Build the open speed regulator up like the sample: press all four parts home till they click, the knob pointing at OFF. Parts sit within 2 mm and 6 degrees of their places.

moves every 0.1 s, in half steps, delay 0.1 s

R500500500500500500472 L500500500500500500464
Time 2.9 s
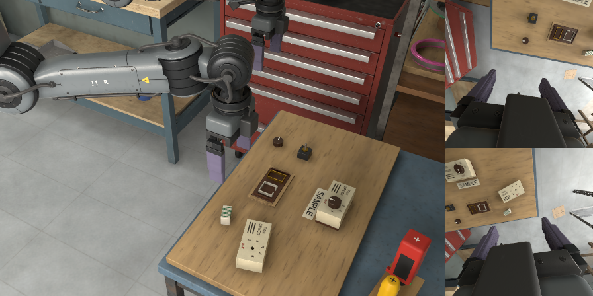C541 R503652412500600500450500413094e412605415 L527658514500600500450500413094e437610525

R497500500 L499500498
R490502501500498500500 L496500495
R472506500500496500500 L490502488
R447508503500492500500 L478504477
R424512504500488500500 L467506467
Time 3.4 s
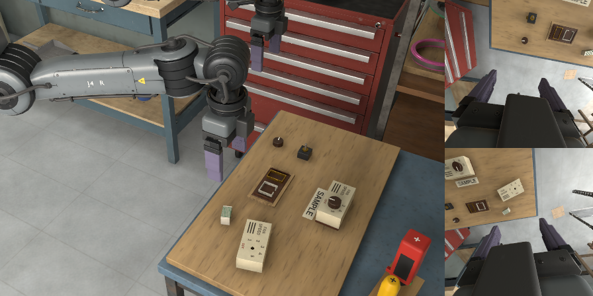C541 R498652412500600500453500412069e406607415 L525658512500600500450500413077e435610526

R406516503500486500500 L461508460
R396518504500484500500 L458508454
R395520502500484500500 L457508452
R395520502500484500500 L457508452
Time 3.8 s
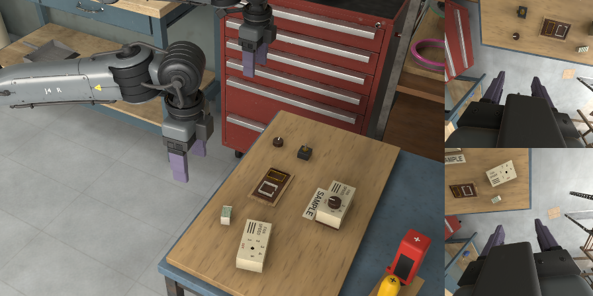C541 R477656413501600500463500407066e384610416 L517660503500600500450500413058e430608530

R393518504500484503500 L457508452
R393518504500484503500 L457508452
R396518504500484500500 L456508454
R406516503500486500500 L461508460
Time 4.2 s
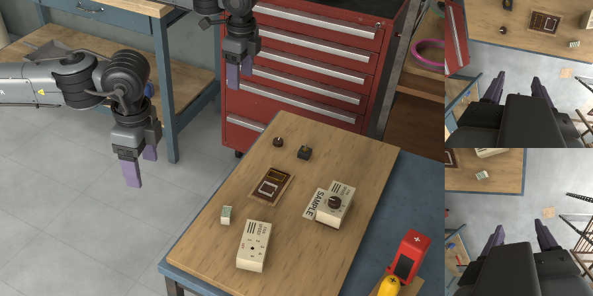C541 R451660414500600500476500403066e360607418 L506662491500600501450500413058e427607536

R422512503500488500500 L469506466
R446508501500492500500 L481502474
R469506500 L488502486
R490504501500498500500 L496500493
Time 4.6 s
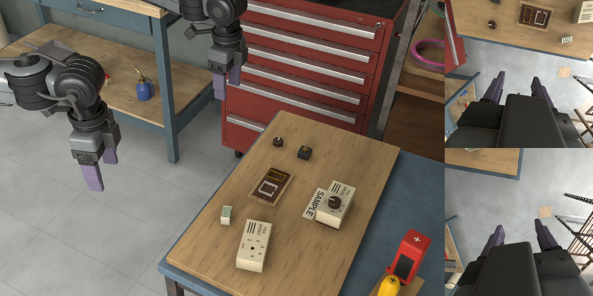C541 R438662415500600500482500402066e347602419 L501663485500600500450500413058e427607538

hold
R500500500
hold
hold
B502503500
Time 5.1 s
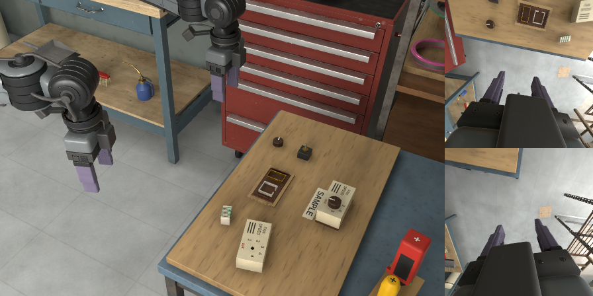C541 R438663415500600500483500401066e347602419 L500663485500600500450500413058e427607538

B509510500
B517519500
B526527500
B532535500
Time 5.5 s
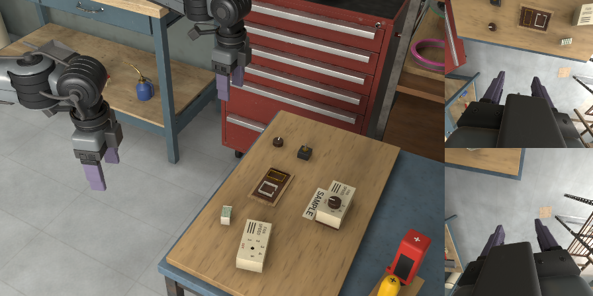C541 R445663417500600500483500401066e357602422 L508663487500600500450500413058e437607541

B537541500
L503500503 B541545500
B542546500
B542545500
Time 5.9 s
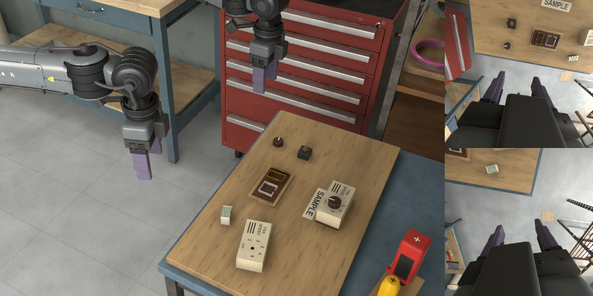C541 R472663426501600500483500401066e382602430 L535663496500600500450500413058e462607549

B539543499
B535539499
B529532500
B522524500
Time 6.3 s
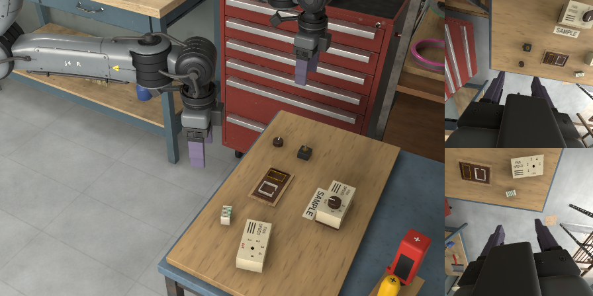C541 R493663432501600500483500401066e404602438 L556662503500600500450500413058e484607556

B514516500
B506507500
hold
hold
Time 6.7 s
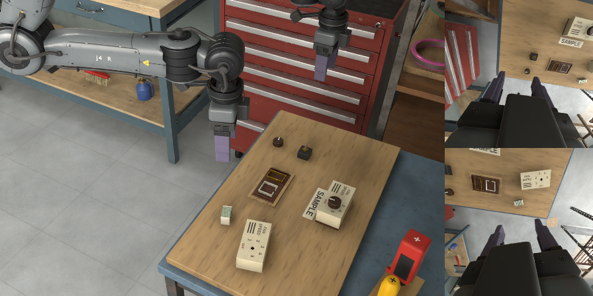C541 R500663435500600500483500401066e409602439 L563663505500600500450500413058e490607558

hold
hold
hold
hold
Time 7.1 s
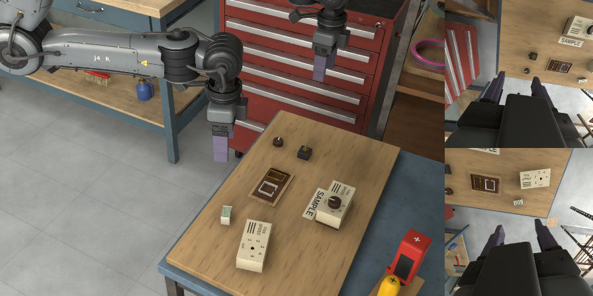C541 R500663435500600500483500401066e409602439 L563663505500600500450500413058e490607558

R500506500 L500504500
R500516500 L500512500
R500538500 L497530497
R503558500 L498548494
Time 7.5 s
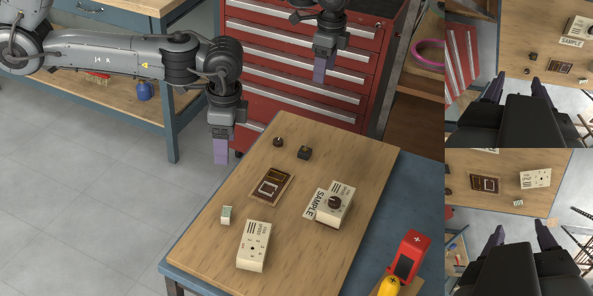C541 R500667435500600500483500402066e410602439 L563666505500600500450500413058e490607558

R503574500 L498564494
R503584500 L499576493
R500588500500498500500 L498582491
R500588500 L496582493
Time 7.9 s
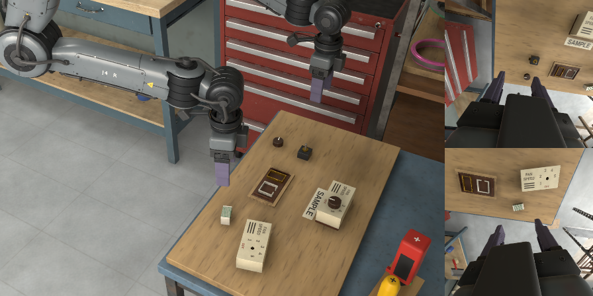C541 R500688435500600500484500401066e414604440 L562685503500600500450500413058e491608556

R501586502 L496580493
R501584502 L496578493
R502574499 L498568494499498498500
R502558499 L499554496
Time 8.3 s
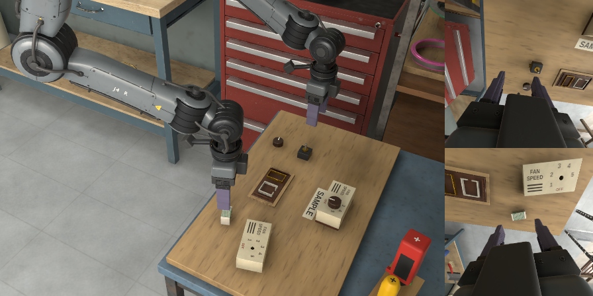C541 R501704435500600500484500401066e421606439 L562699502500600500451500413058e495609552

R500536500 L499534498
R500518500 L500516500
L500506500
hold
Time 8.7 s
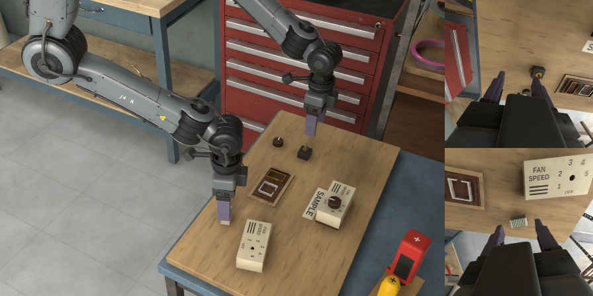C541 R500709435500600500484500401066e423607439 L562704502500600500451500413058e496609550

hold
hold
R500504500
R500508500
R501516502
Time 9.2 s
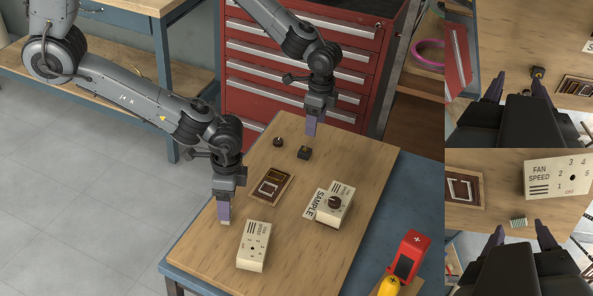C541 R500710435500600500484500401066e423607439 L562704502500600500451500413058e496609550

R498526501500502500500
R500530500
R500528500500502500460
R500518500500500500460
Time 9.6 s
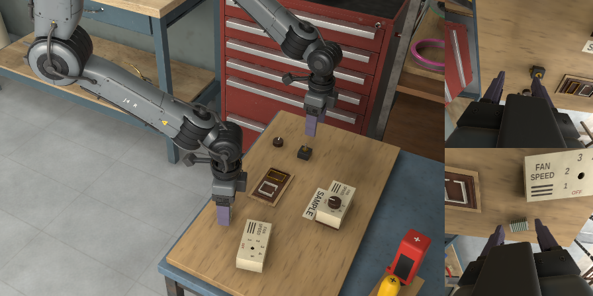C541 R500716435500600500482500402066e427608439 L562704502500600500451500413058e496609550

R500510500500500500460
R498504501500500500460
R500500500500500500460
R500500500500500500490
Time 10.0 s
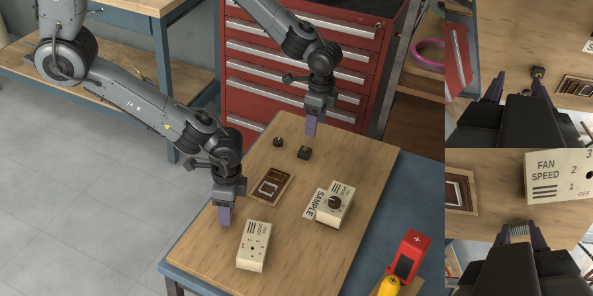C541 R500717435500600500482500402039e428608439 L562704502500600500451500413058e496609550

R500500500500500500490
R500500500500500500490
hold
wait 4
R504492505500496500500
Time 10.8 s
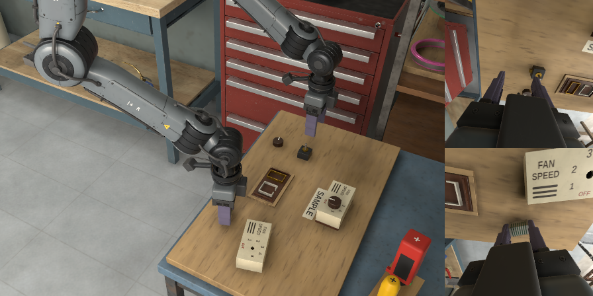C541 R500717435500600500482500402039e428608439 L562704502500600500451500413058e496609550

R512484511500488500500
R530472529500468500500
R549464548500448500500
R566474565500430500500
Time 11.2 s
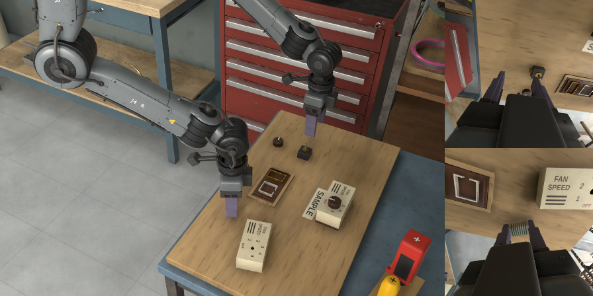C541 R508711443500600500513500401040e430608436 L561704502500600500451500413058e496609550

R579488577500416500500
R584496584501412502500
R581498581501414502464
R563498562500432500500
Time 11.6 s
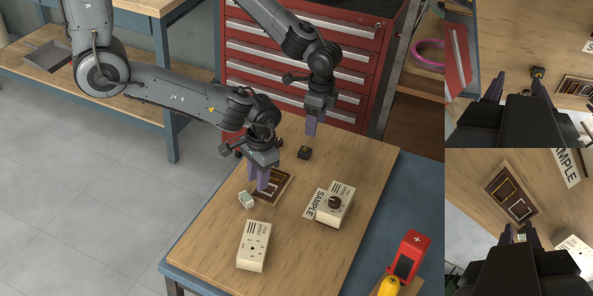C541 R526710460500600499571500429029e450610433 L562704502500600500451500413058e496609550

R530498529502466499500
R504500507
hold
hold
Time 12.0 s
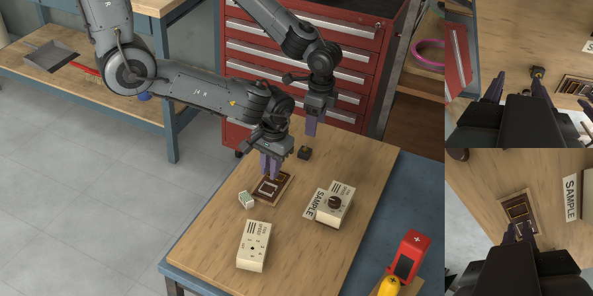C541 R528710462500600500577500436003e455609433 L561704502500600500451500413058e496609550

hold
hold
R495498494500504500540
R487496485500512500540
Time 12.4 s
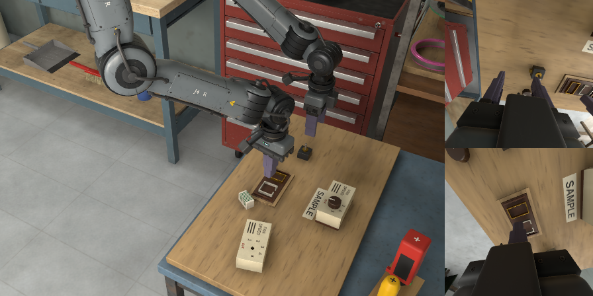C541 R528710462500600500576500435000e455610433 L562704502500600500451500413058e496609550

R467490465500530500540
R452484446500544500540
R443484436498550501540
R447484440498550501537
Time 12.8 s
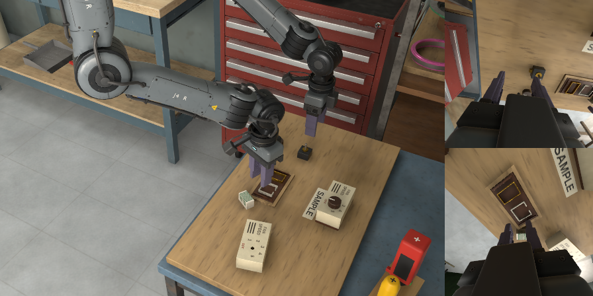C541 R518707452500600500553500415043e441610431 L561704502500600500451500413058e496609550

R462488459500536500500
R479494478500518500500
R495498491
R500500497500502500500
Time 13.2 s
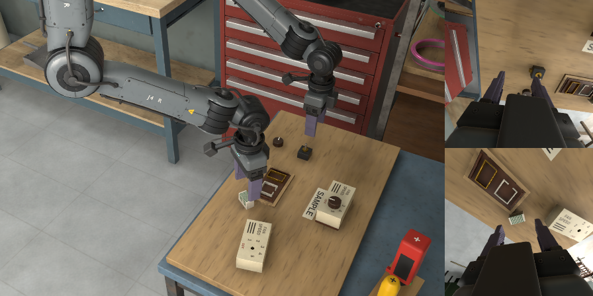C541 R513705446500600500537500407066e433609432 L562704502500600500451500413058e496609550

hold
hold
R501502502
R501506502
R500516503500494500500
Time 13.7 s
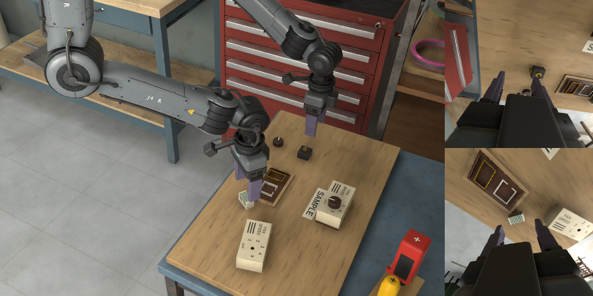C541 R513705446500600500537500407066e434609432 L562704502500600500451500413058e496609550

R498526504500490500500
R500534506500488500500
R498538507500486500500
R500534506500490500500
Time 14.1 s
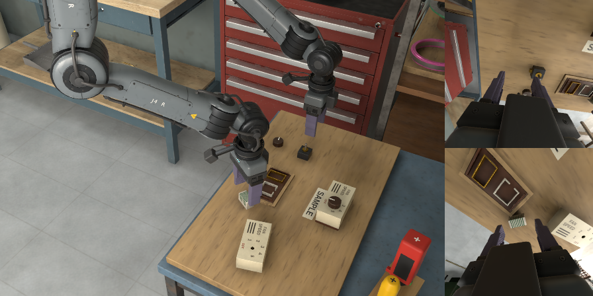C541 R513712447500600500544500410066e438609431 L561704502500600500451500413058e496609550

R498528504500494500460
R498518501500498500460
R499510498500500500460
R500504500500500500460
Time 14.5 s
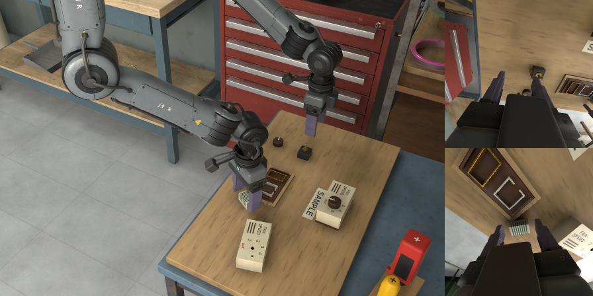C541 R513717447500600500548500412053e441610431 L562704502500600500451500413058e496609550

R500500500500500500460
R500500500500500500490
R500500500500500500490
R500500500500500500490
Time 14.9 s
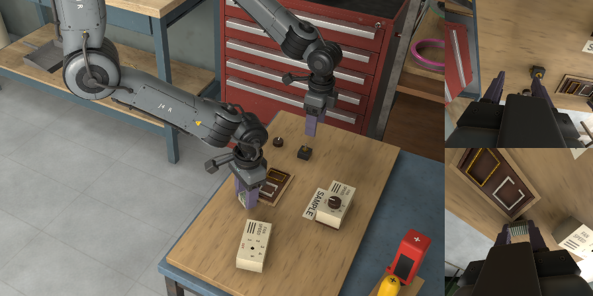C541 R513717447500600500548500412039e441610431 L562704502500600500451500413058e496609550

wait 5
R500492500
R501484502
R505472506500496500500
R513464512500490500500
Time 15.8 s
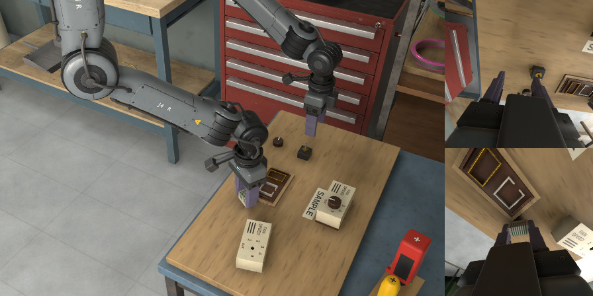C541 R513715448500600500548500412039e439610431 L561704502500600500451500413058e496609550

R533474530500474500500
R554488551500460500500
R570496567500448500500
R572498570500444500500
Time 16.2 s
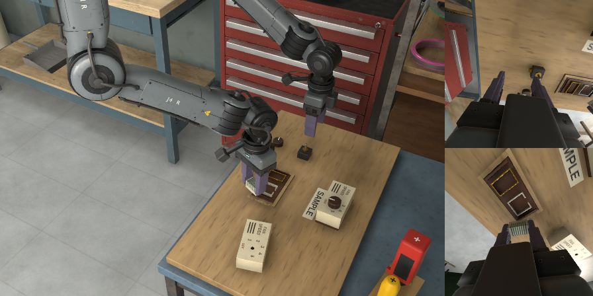C541 R521710456500600500567500426039e450610431 L562704502500600500451500413058e496609550

R559498557500456500500
R539498540500470500500
R517500520502484499500
R508500506502494499500
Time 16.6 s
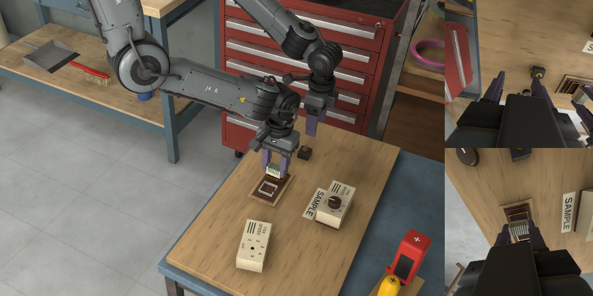C541 R533710467500600499586500449039e463608435 L562704502500600500451500413058e496609550

hold
hold
hold
hold
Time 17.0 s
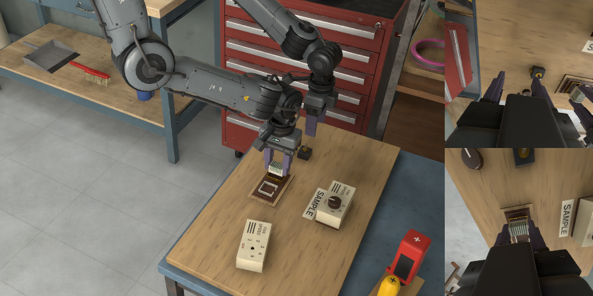C541 R533710467500600500587500450039e463608435 L562704502500600500451500413058e496609550

hold
R499504498
R499512498
R500516500
R500518500
R500518500
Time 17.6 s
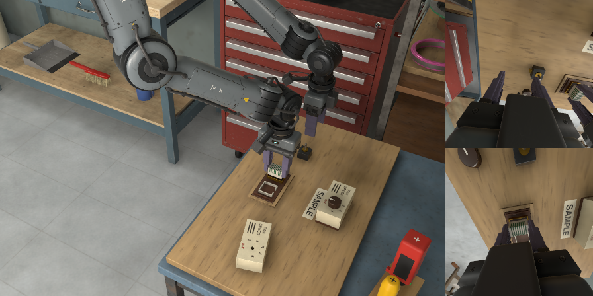C541 R533713467500600500587500450039e465608436 L562704502500600500451500413058e496609550

R500514500
R500508500
hold
hold
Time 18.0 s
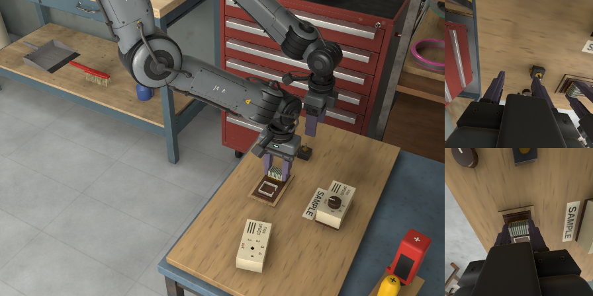C541 R533715467500600500587500450039e466608436 L561704502500600500451500413058e496609550

R498508501
R497514500
R497518500
R498522501
R498522501500500500500
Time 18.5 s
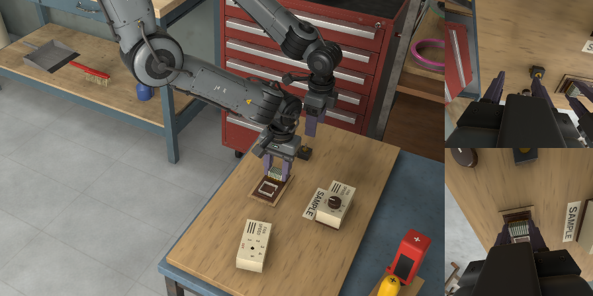C541 R533715467500600500587500450039e467607437 L561704501500600500451500413058e496609550

hold
R497516500
R497508500
R497500500
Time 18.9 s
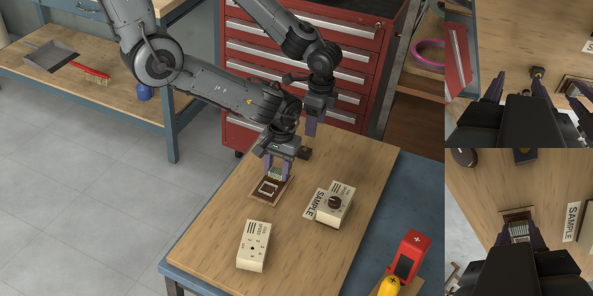C541 R533715467500600500587500451039e467608436 L562705502500600500451500413058e496609550

R497494500
R500492500
hold
R500496500
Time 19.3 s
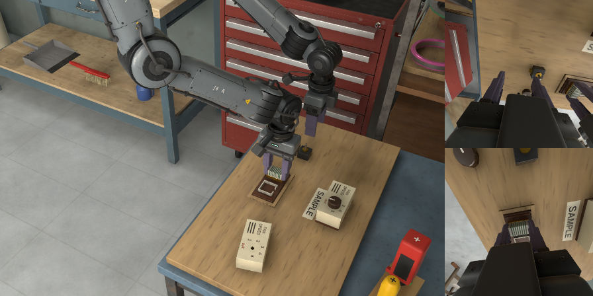C541 R533714467500600500587500450039e466608436 L562704502500600500451500413058e496609550

hold
hold
hold
R500504500
R500508500500500500511
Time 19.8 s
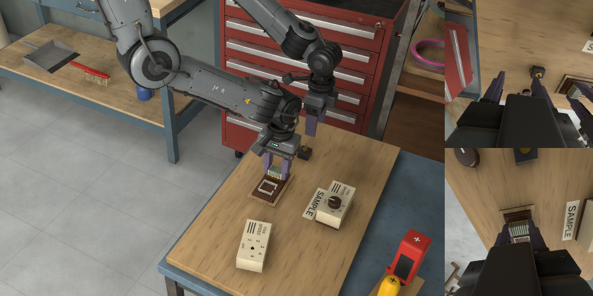C541 R533714467500600500587500450039e466608436 L561704502500600500451500413058e496609550

R501506502
hold
hold
hold
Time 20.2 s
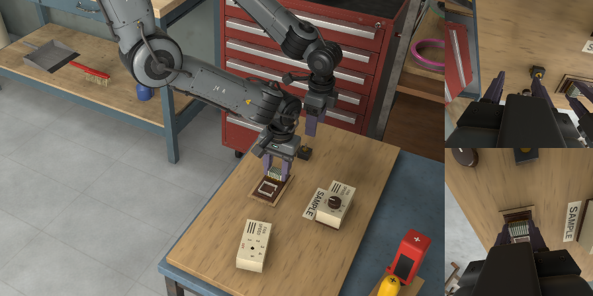C541 R533715467500600500587500450046e467608436 L562704502500600500451500413058e496609550

hold
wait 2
R500498500
R500494500500500500534
R499486498 L499500498
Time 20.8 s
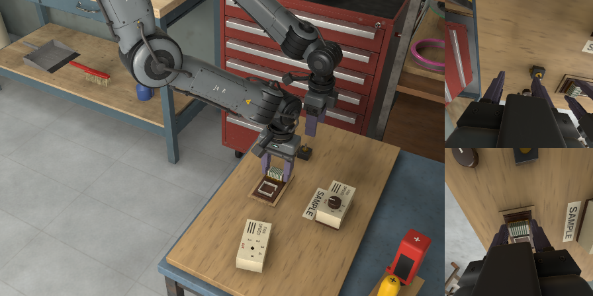C541 R533714467500600500587500450050e466608436 L562704502500600500451500413058e496609550

R498478494 L497500497
R494472481500498500500 L496502493
R489468462500496500500 L492502488
R480470433500492500500 L490502482
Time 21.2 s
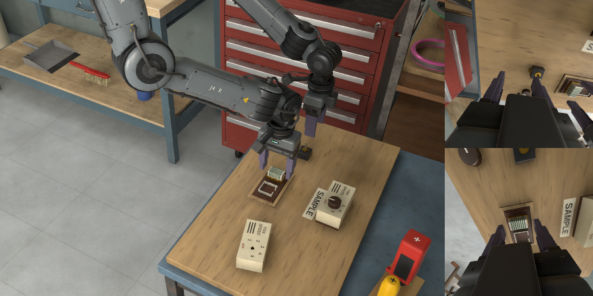C541 R532709465500600500587500451077e460609432 L561705501500600500451500413058e496609550

R472476411500488500500 L489504481
R469486395500486500500 L488504479500502500500
R465496391501486502500 L488502479
R465500388500486500500 L488502479
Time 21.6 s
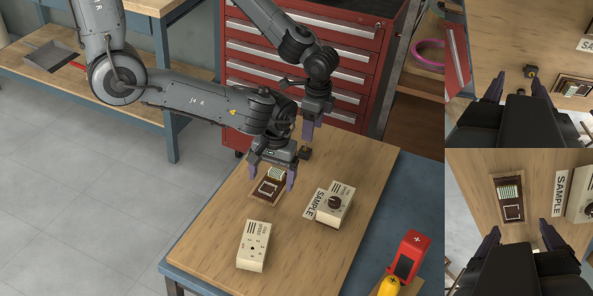C541 R526705444500600500591500459084e449608421 L558705496500600500450500413058e497609549

R467502389500484500500 L488504479
R468504394498486501500 L488504479
R470506402500488500500 L490502482
R476508428500490500500 L492502488500502500500
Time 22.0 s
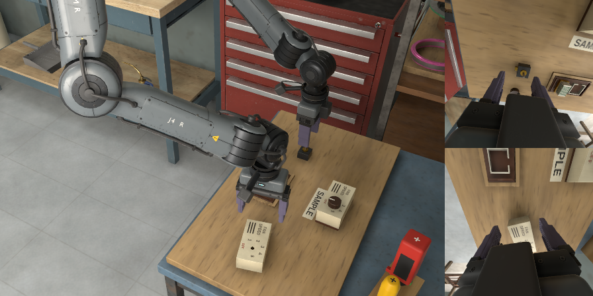C541 R519705421500600500595500470084e443605410 L556706492500600500450500413058e498609547

R484508453500494500500e493494485 L495502491
R495504478 L499502498
hold
R499502498
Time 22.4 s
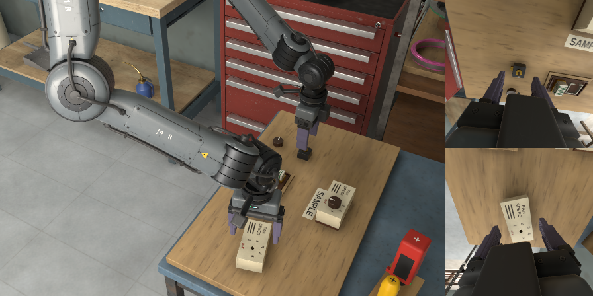C541 R516706412500600500596500474084e442604407 L555706490500600500449500414058e498609547

L500500500
hold
hold
L500502500
L500504500
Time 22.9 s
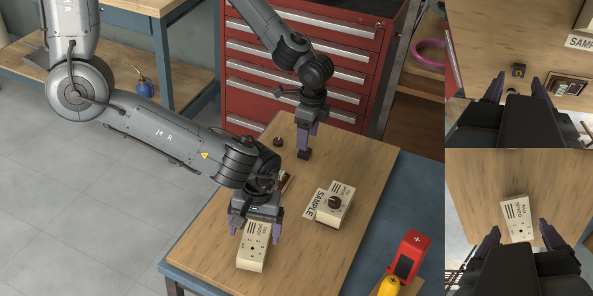C541 R516707412500600500596500473084e442604407 L555707490500600500449500414058e498609547

L500512500
L500522500500498500500
L500530497
L500534497
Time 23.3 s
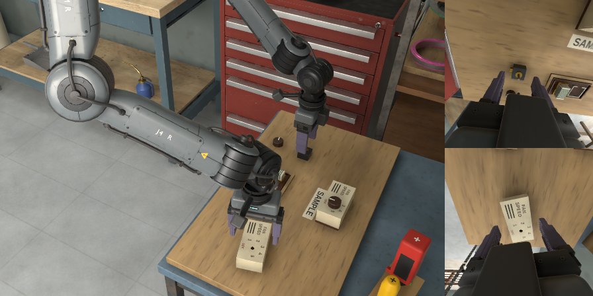C541 R516707412500600500596500473084e442604407 L555711490500600500450500413058e499610545

L500532500
L498524501500500500460
L498516501500500500460
L500508500500500500460
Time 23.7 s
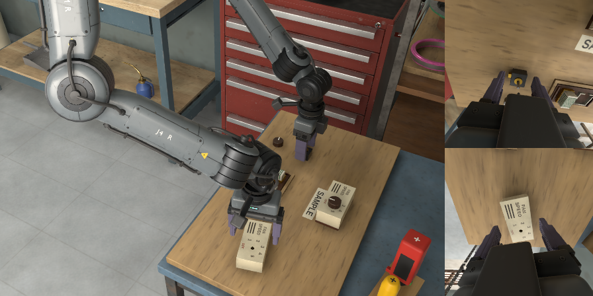C541 R516707412500600500596500473084e442604407 L554717490500600500450500413058e502610542

L502502499
hold
L500500500500500500460
L500500500500500500466
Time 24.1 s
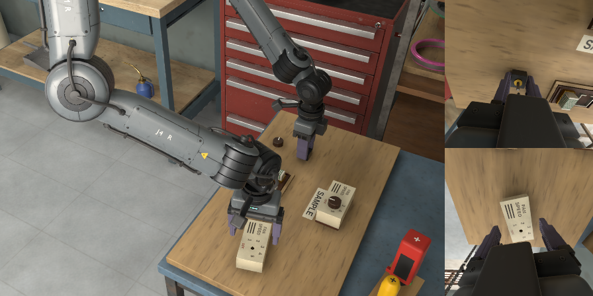C541 R516707412500600500596500473084e442604407 L555717490500600500450500413031e502610542

hold
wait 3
L497494497500504500500
L492484491500510500500
L482468479500528500500
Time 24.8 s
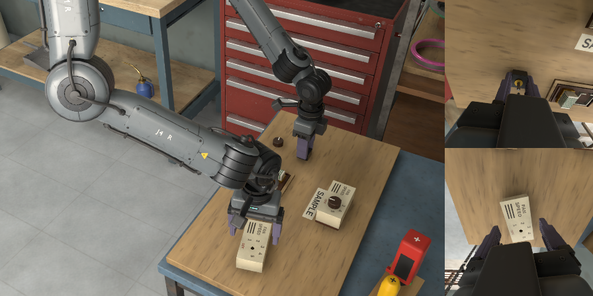C541 R516707412500600500596500473084e442604407 L553714489500600500445500417031e501610543

L472454466500546500500
L461456454500564500500
L454468442498576501500
L453482438501580502500
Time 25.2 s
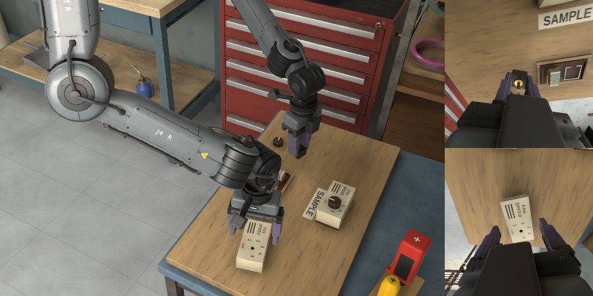C541 R516707412500600500596500473084e442604407 L546707479500600500415500448031e503610548

L451492439500580500500
L451498439498580501500
L450500440498580501500
L454500439500576500500
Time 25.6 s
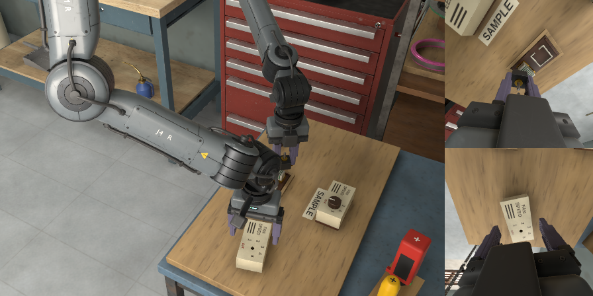C541 R516707412500600500596500473084e442604407 L535706466500600500400500508031e511610543

L458502447500570500500
L468510459500552500500
L478518474501534502500
L490516488500518503500
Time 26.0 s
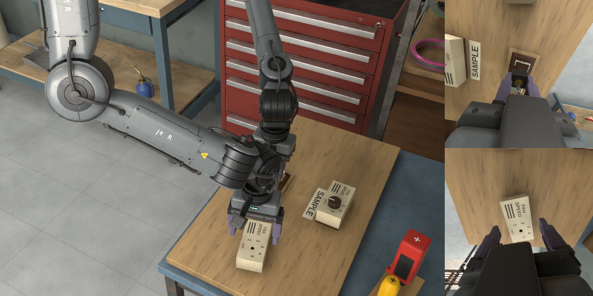C541 R516707412500600500596500473084e442604407 L527708457500600500412500547031e517609534

L496512495498506501500
hold
R500500500
hold
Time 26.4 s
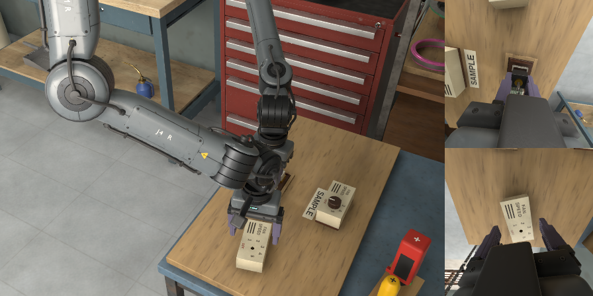C541 R516707412500600500596500473084e442604407 L527710456500600500413500550031e517609533

hold
L501502502
L500504503
L500510503
L500518503
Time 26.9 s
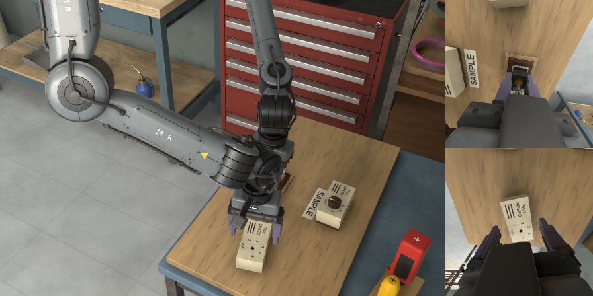C541 R516707412500600500596500473084e442604407 L527710457500600500413500550031e517609533

L500520500
L500518500
L499512498
L500508500
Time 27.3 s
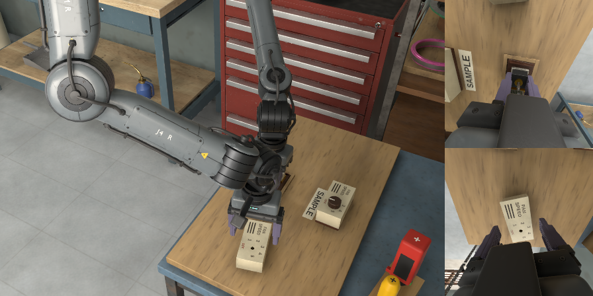C541 R516707412500600500596500473084e442604407 L527715457500600500413500550031e518608530

hold
hold
L500508500
L500514500
L500518500
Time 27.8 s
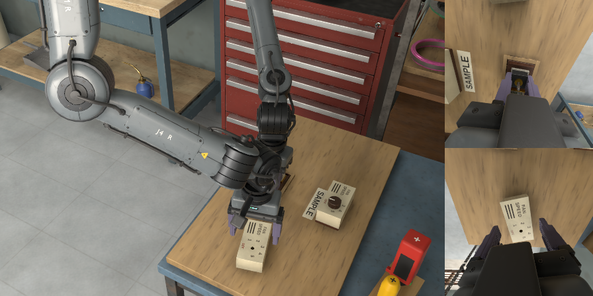C541 R516707412500600500596500473084e442604407 L527715457500600500413500550031e518608529

L498522501
hold
hold
L498516501
L498508501
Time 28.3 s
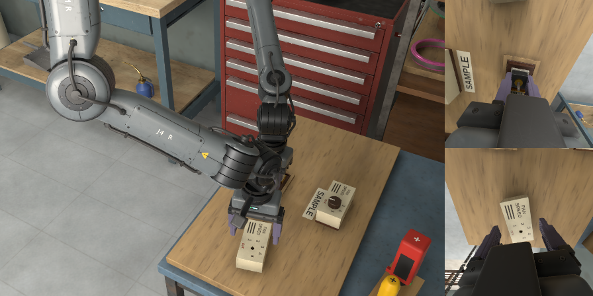C541 R516707412500600500596500473084e443604407 L527715457500600500413500550031e518608529

L498502501
L498494501
L500492500
L500494500
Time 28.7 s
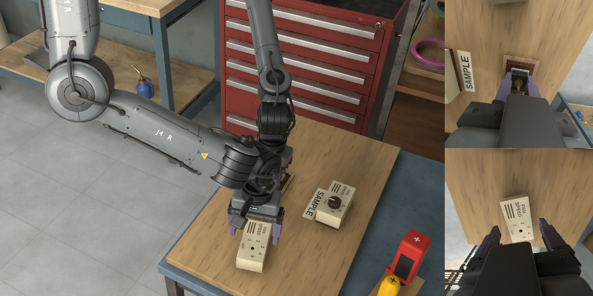C541 R516707412500600500596500473084e442605407 L527714457500600500413500550031e518608531

L500496500
hold
hold
hold
L500504500
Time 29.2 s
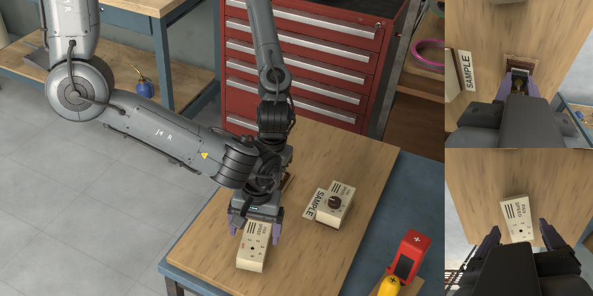C541 R516707412500600500596500473084e442604407 L527714457500600500413500550031e517608531

L500508500502500499511
hold
hold
hold
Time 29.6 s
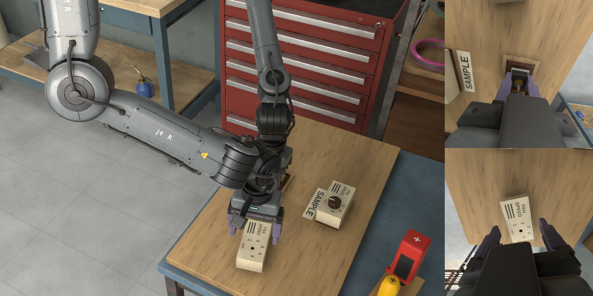C541 R516707412500600500596500473084e442604407 L527715457500600500413500550042e518608530

hold
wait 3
R500502500 L501494502
R500504500 L501484504500500500514
R500512500 L504470520
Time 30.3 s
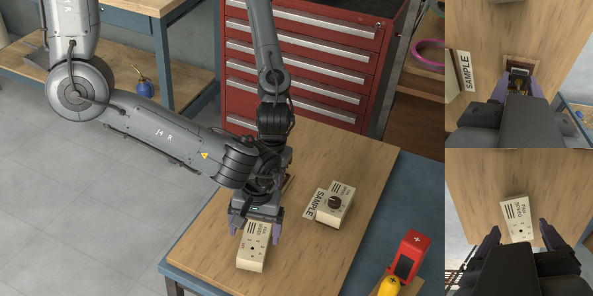C541 R516707411500600500596500473084e443604407 L527713457500600500413500550042e518608532

R500520500500498500500 L511462541
R503526503 L520470573
R501528502 L526482599
R500526503 L527494616
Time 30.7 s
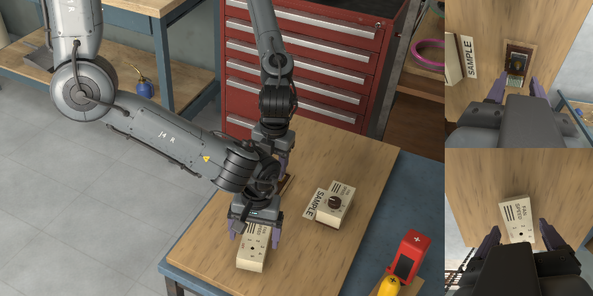C541 R516712411500600500597500474084e446605408 L531707472500600500413500550056e517609550

R498522501500500500460 L528504620
R502514499500500500460 L529510617
R502506499500500500460 L528514607
R500502500 L520516580
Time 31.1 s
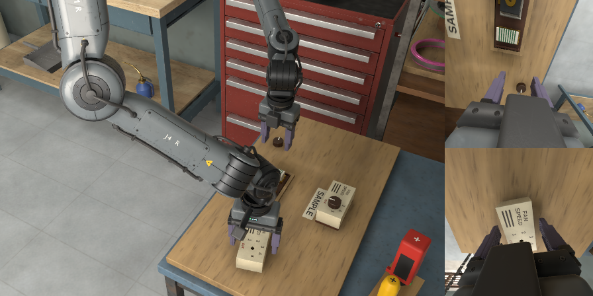C541 R516716412500600500597500474084e448605408 L536708494500600500413500550056e516606570

L513514552
L506510526
hold
R500500500500500500460 L501502502
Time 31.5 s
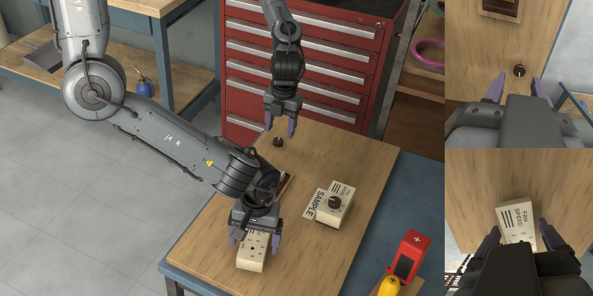C541 R516716412500600500597500474066e448605408 L538710504500600500413500550056e517604574

R500500500500500500460
R500500500500500500490
R500500500500500500490
R500500500500500500490
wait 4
R500496500
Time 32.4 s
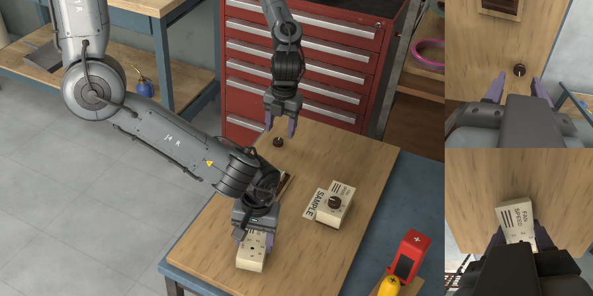C541 R516716412500600500597500474057e448605408 L539710504500600500413500550056e517604574

R501490504
R503478516500502500500
R509464532500504500500
R517450557500508500500 L500500500
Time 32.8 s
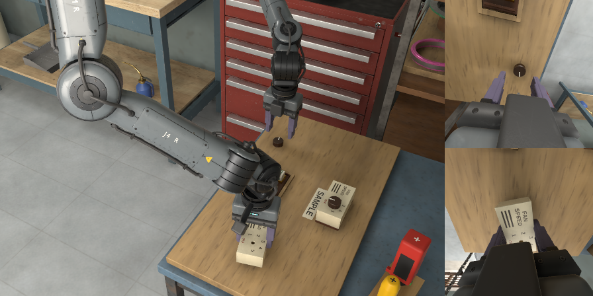C541 R517711415500600500596500473057e445605409 L538710504500600500413500550056e517604574

R522446578501512502500
R525452594501514502500
R527464600498514501500
R527480600498514501500
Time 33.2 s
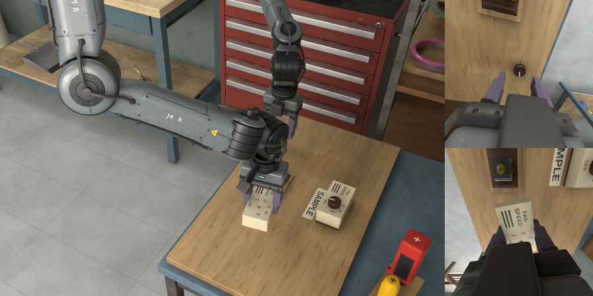C541 R522701435500600500593500463057e445608418 L538710504500600500413500550056e517604574

R527492600500514500500
R526500596502514499500
R523508586500514500500
R517514564500510500500
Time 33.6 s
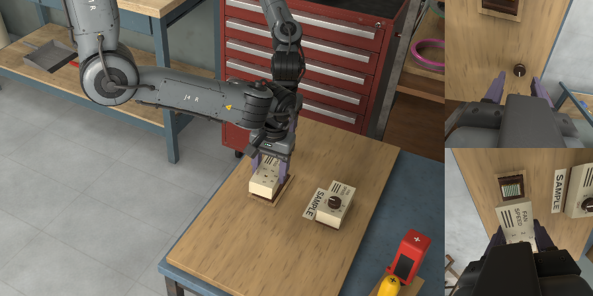C541 R527701456499600500588501453057e452609427 L538710504500600500413500550056e517604574

R512516542502506499500
R505512522
R501508507
hold
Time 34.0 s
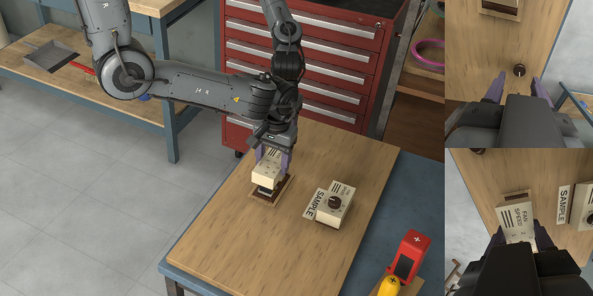C541 R529703462500600500587500451057e455609430 L539710504500600500413500550056e517604574

hold
hold
R501502502
R503506500
R503512500
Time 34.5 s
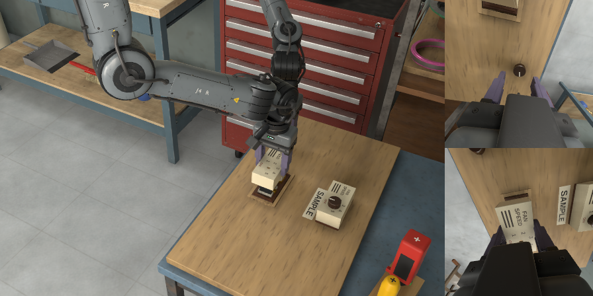C541 R529704462500600500587500451057e456609430 L538710504500600500413500550056e517604574

R503520500
R500530500
R500534500497502500500
R502530499
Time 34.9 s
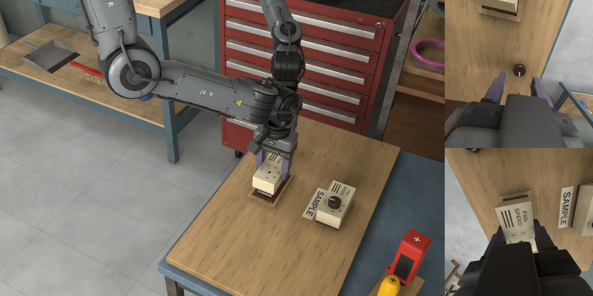C541 R530709462500600500587500451057e459609431 L539710504500600500413500550056e517604574

R502524499500500500500
R498516501
R498508501
R500506500
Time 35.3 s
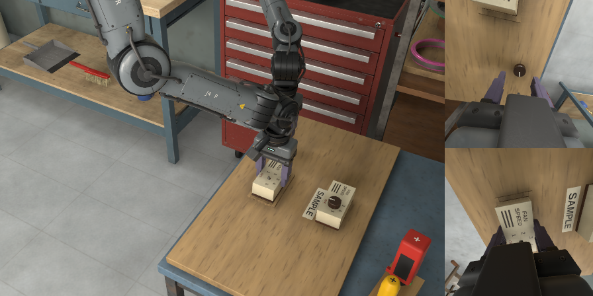C541 R530714462500600499587500450057e462608431 L539710504500600500413500550056e517604574

hold
hold
R499510498
R499516498
R499520498
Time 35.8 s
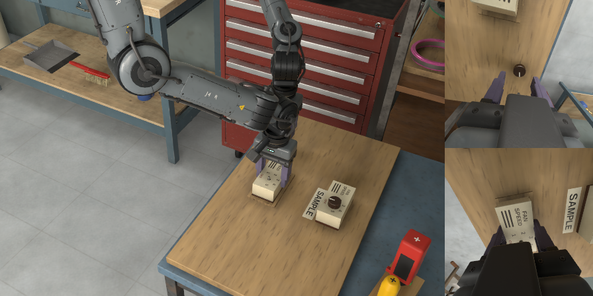C541 R530714461500600500587500451057e462608432 L538711504500600500413500550056e517604574

R498524501
hold
hold
R498516501
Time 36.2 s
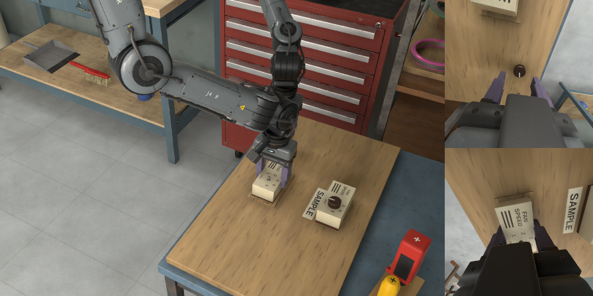C541 R530714461499600500587500451057e462608432 L538711504500600500413500550056e517604574

R498508501
R498500501
R500494500
R500490500
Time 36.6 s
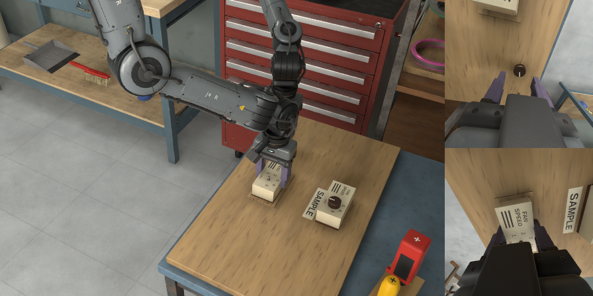C541 R530714461500600499587500451057e462609431 L538710504500600500413500550056e517604574

hold
R500496500
hold
hold
R500502500
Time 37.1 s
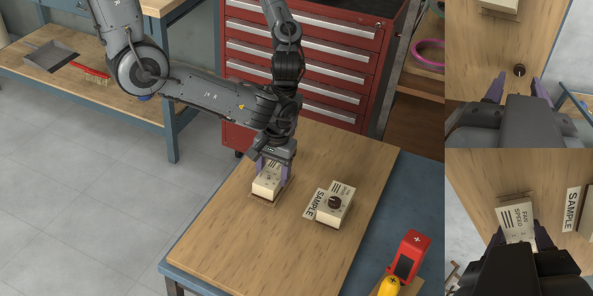C541 R530713461500600500587500450057e461608431 L539710504500600500413500550056e517604574

R500506500500500500519
R501506502
hold
hold
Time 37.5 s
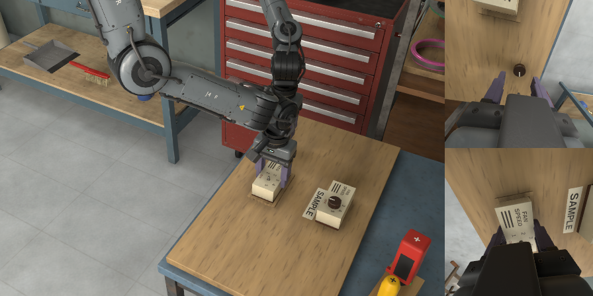C541 R530714461500600500587500451058e462608432 L538710504500600500413500550056e517604574

hold
hold
hold
hold
R499494498
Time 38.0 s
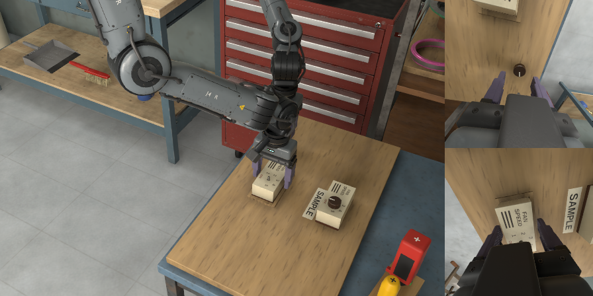C541 R530714462500600500587500450076e462608432 L539710504500600500413500550056e517604574

R499486498 L500502500
R495468494 L499508498
R491450486 L497510497
R480440464 L496514495
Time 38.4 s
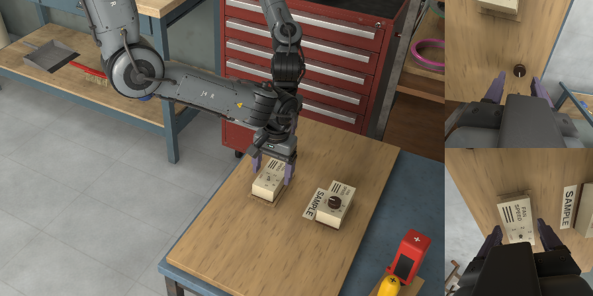C541 R529707460500600500587500450076e456609429 L538712504500600500413500550056e517604573

R470438439 L497518497
R455454415 L496518495
R446474402 L496516495
R441490393 L497516497
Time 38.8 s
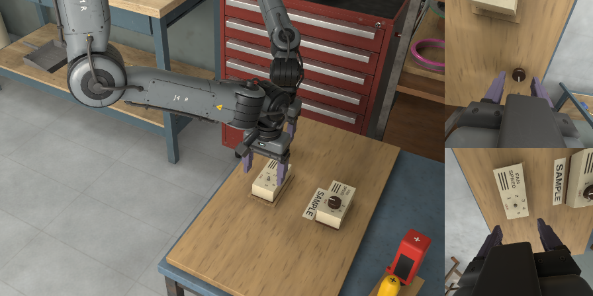C541 R520696443500600500587500450076e440608422 L538716503500600500413500550056e518605571

R441498393 L499518498
R442500394e444488480 L499514498
R445500397 L500512500498500501460
R451500411 L500508500498500501460
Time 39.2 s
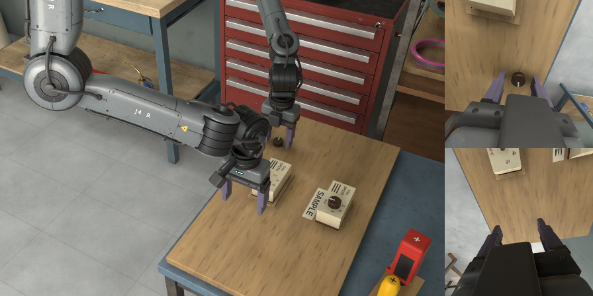C541 R507696420500600500587500450076e428606417 L537719503500600500413500550056e518606569

R462500430 L502504499500500500460
R477500457
R486500478 L500500500500500500460
R496500493 L500498503500500500463
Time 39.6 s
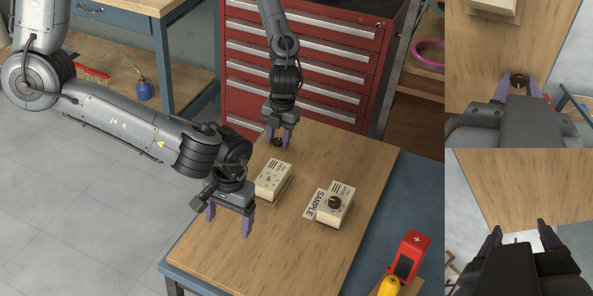C541 R501696409500600500587500450076e424604414 L537719503500600500413500550029e518606568

hold
L500500500
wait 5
L500498500
L500492497500498500500
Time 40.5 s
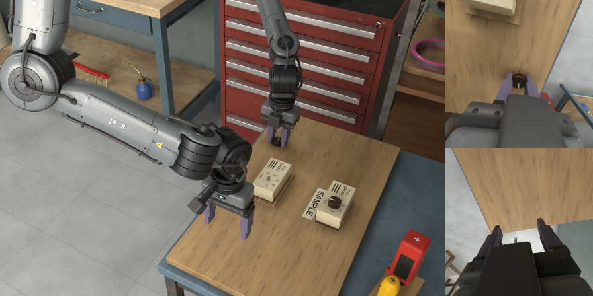C541 R501696409500600500587500450076e424604414 L537719503500600500413500550029e518606569

L498480486500488500500
L493470470500474500500
L485458445500454500500e455510478
L482450426500436500500e445512463
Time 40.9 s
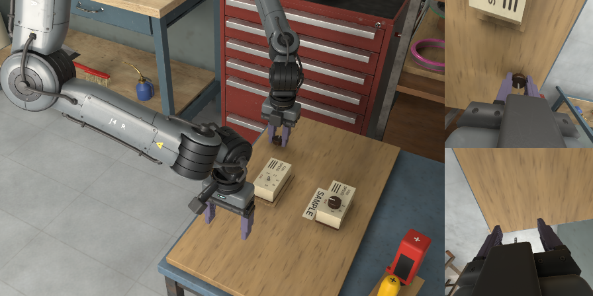C541 R501696409500600500587500450076e424604414 L536714498500600500407500537029e512607567

L482450413500424500500e450512448
L482454408502420499500e461512439
L479464407502420499500
L478476409500422500500
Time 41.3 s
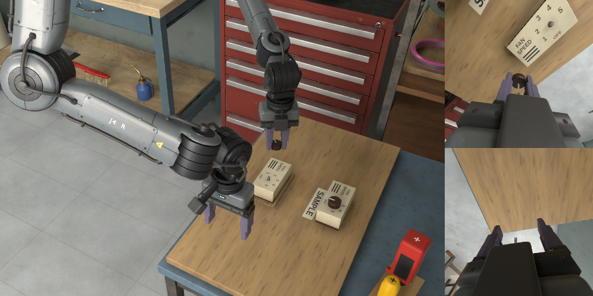C541 R501696409500600500587500450076e424604414 L532703479500600500402500479029e503610553

L480488412500424500500
L483496418500432500500
L487504438500448500500
L490508461500466500500
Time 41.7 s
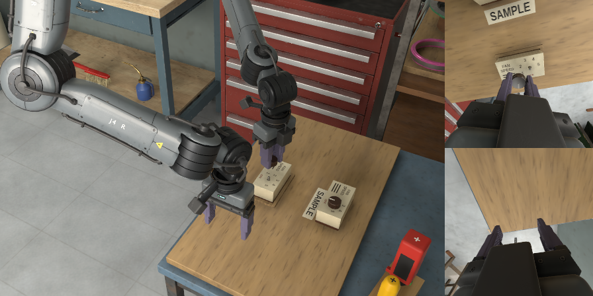C541 R501696409500600500587500450076e424604414 L528701460500600500427500431029e500610536

L496508483500482500500
L499506496
L500504500
hold
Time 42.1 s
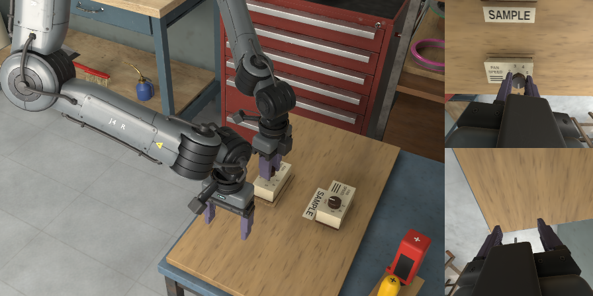C541 R501696409500600500587500450076e424604414 L527703457500600500436500423029e500609533

hold
L500502500
L501506502
L500510500499502498500
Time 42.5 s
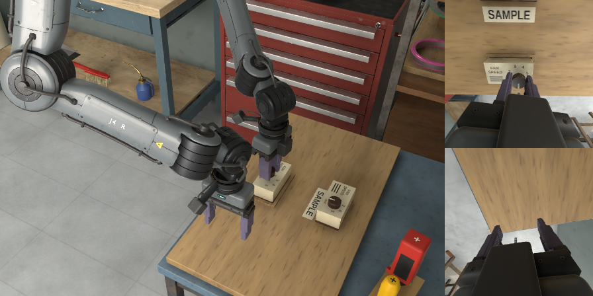C541 R501696409500600500587500450076e424604414 L527704457500600500436500423029e500609532

L500516500
L498520501
L500518500
L500512500
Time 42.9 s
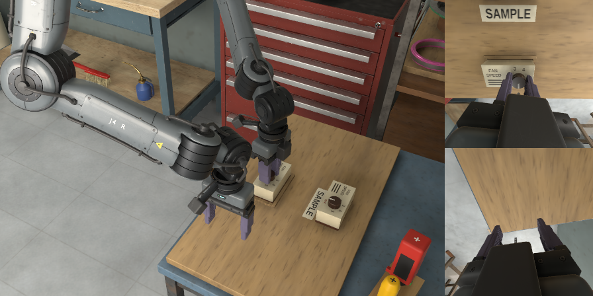C541 R501696409500600500587500450076e424604414 L527708457500600499435500424029e500609531

L502506499
L500502500
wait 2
L500508500
L500512500
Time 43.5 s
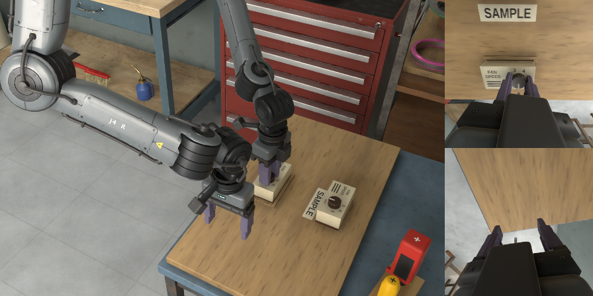C541 R501696409500600500587500450076e424604414 L527708457500600500435500424029e500609530

L500516500
L498520501500500500500
hold
L498516501
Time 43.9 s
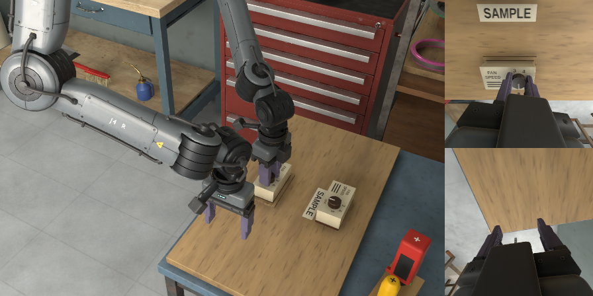C541 R501696409500600500587500450076e424604414 L527709457500600500435500424029e501609530

L498512501
L498506501
L498500501
L498494501
L498490501
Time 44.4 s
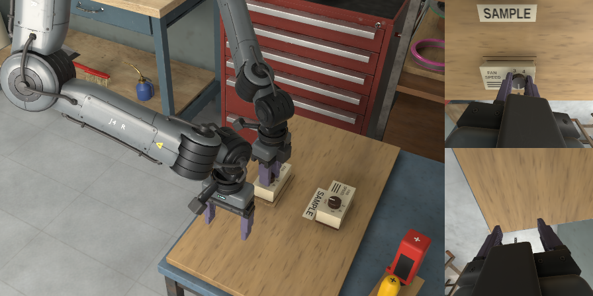C541 R501696409500600500587500450076e424604414 L527709457500600499435500424028e500609530

L500492500
hold
hold
L500502500
L500506500501500502520
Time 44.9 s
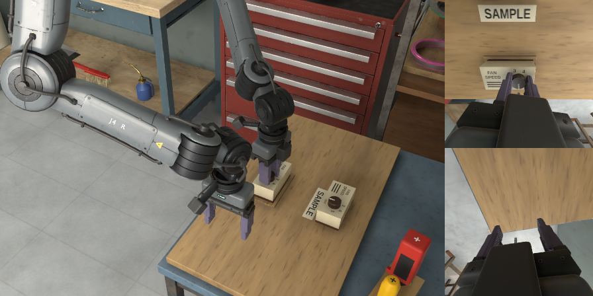C541 R501696409500600500587500450076e424604414 L527708457500600499435500424028e500609531

hold
hold
L498500501
hold
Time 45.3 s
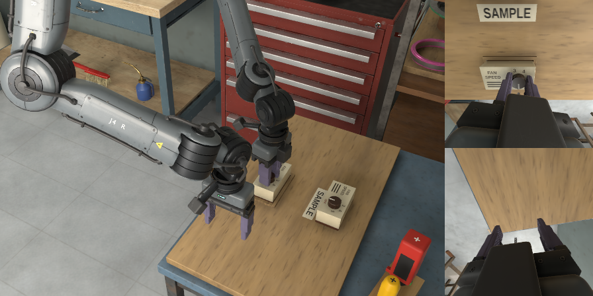C541 R501696409500600500587500450076e424604414 L527708457500600500435500424043e500609530

hold
L500500500
L500496500
L501492502
L502480506
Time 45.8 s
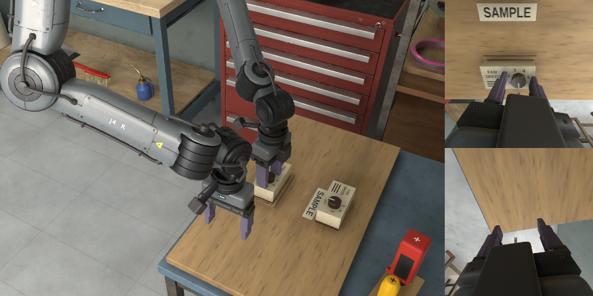C541 R501696409500600500587500450076e424604414 L527708457500600500435500424048e500609531

L507464515
L517452535
L525446560
L533448577
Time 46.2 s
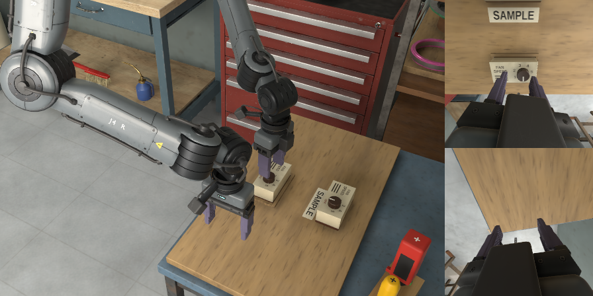C541 R501696409500600500587500450076e424604414 L530699462500600500435499424048e499610542

L537454581
L530470566502500499500
L520484546
L509494523
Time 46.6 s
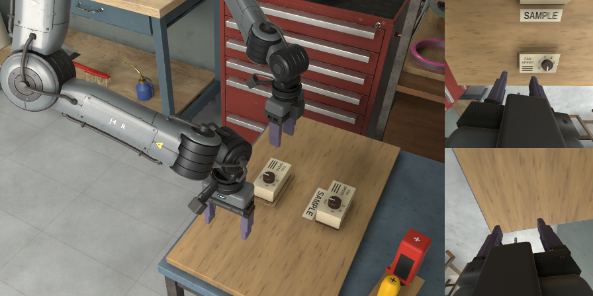C541 R501696409500600500587500450076e424604414 L536690478500600500435500424048e497609555

L505500509
hold
hold
hold
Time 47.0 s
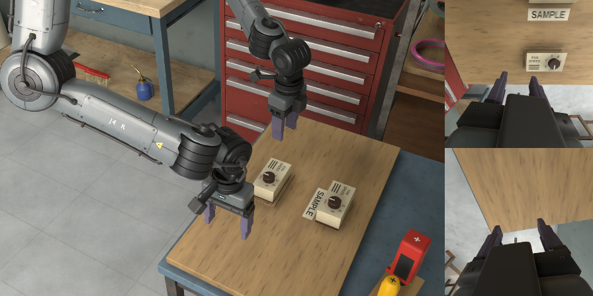C541 R501696409500600500587500450076e424604414 L537690480500600500435500424048e496609555

hold
hold
hold
hold
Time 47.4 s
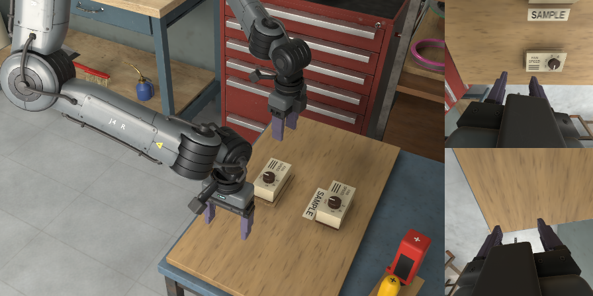C541 R501696409500600500587500450076e424604414 L537690480500600500435500424048e497609555

hold
hold
hold
hold
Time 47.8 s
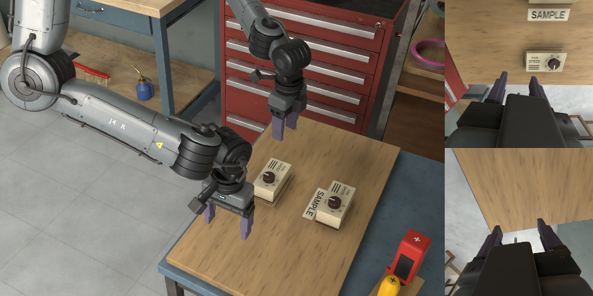C541 R501696409500600500587500450076e424604414 L537690480500600500435500424048e497609555

done
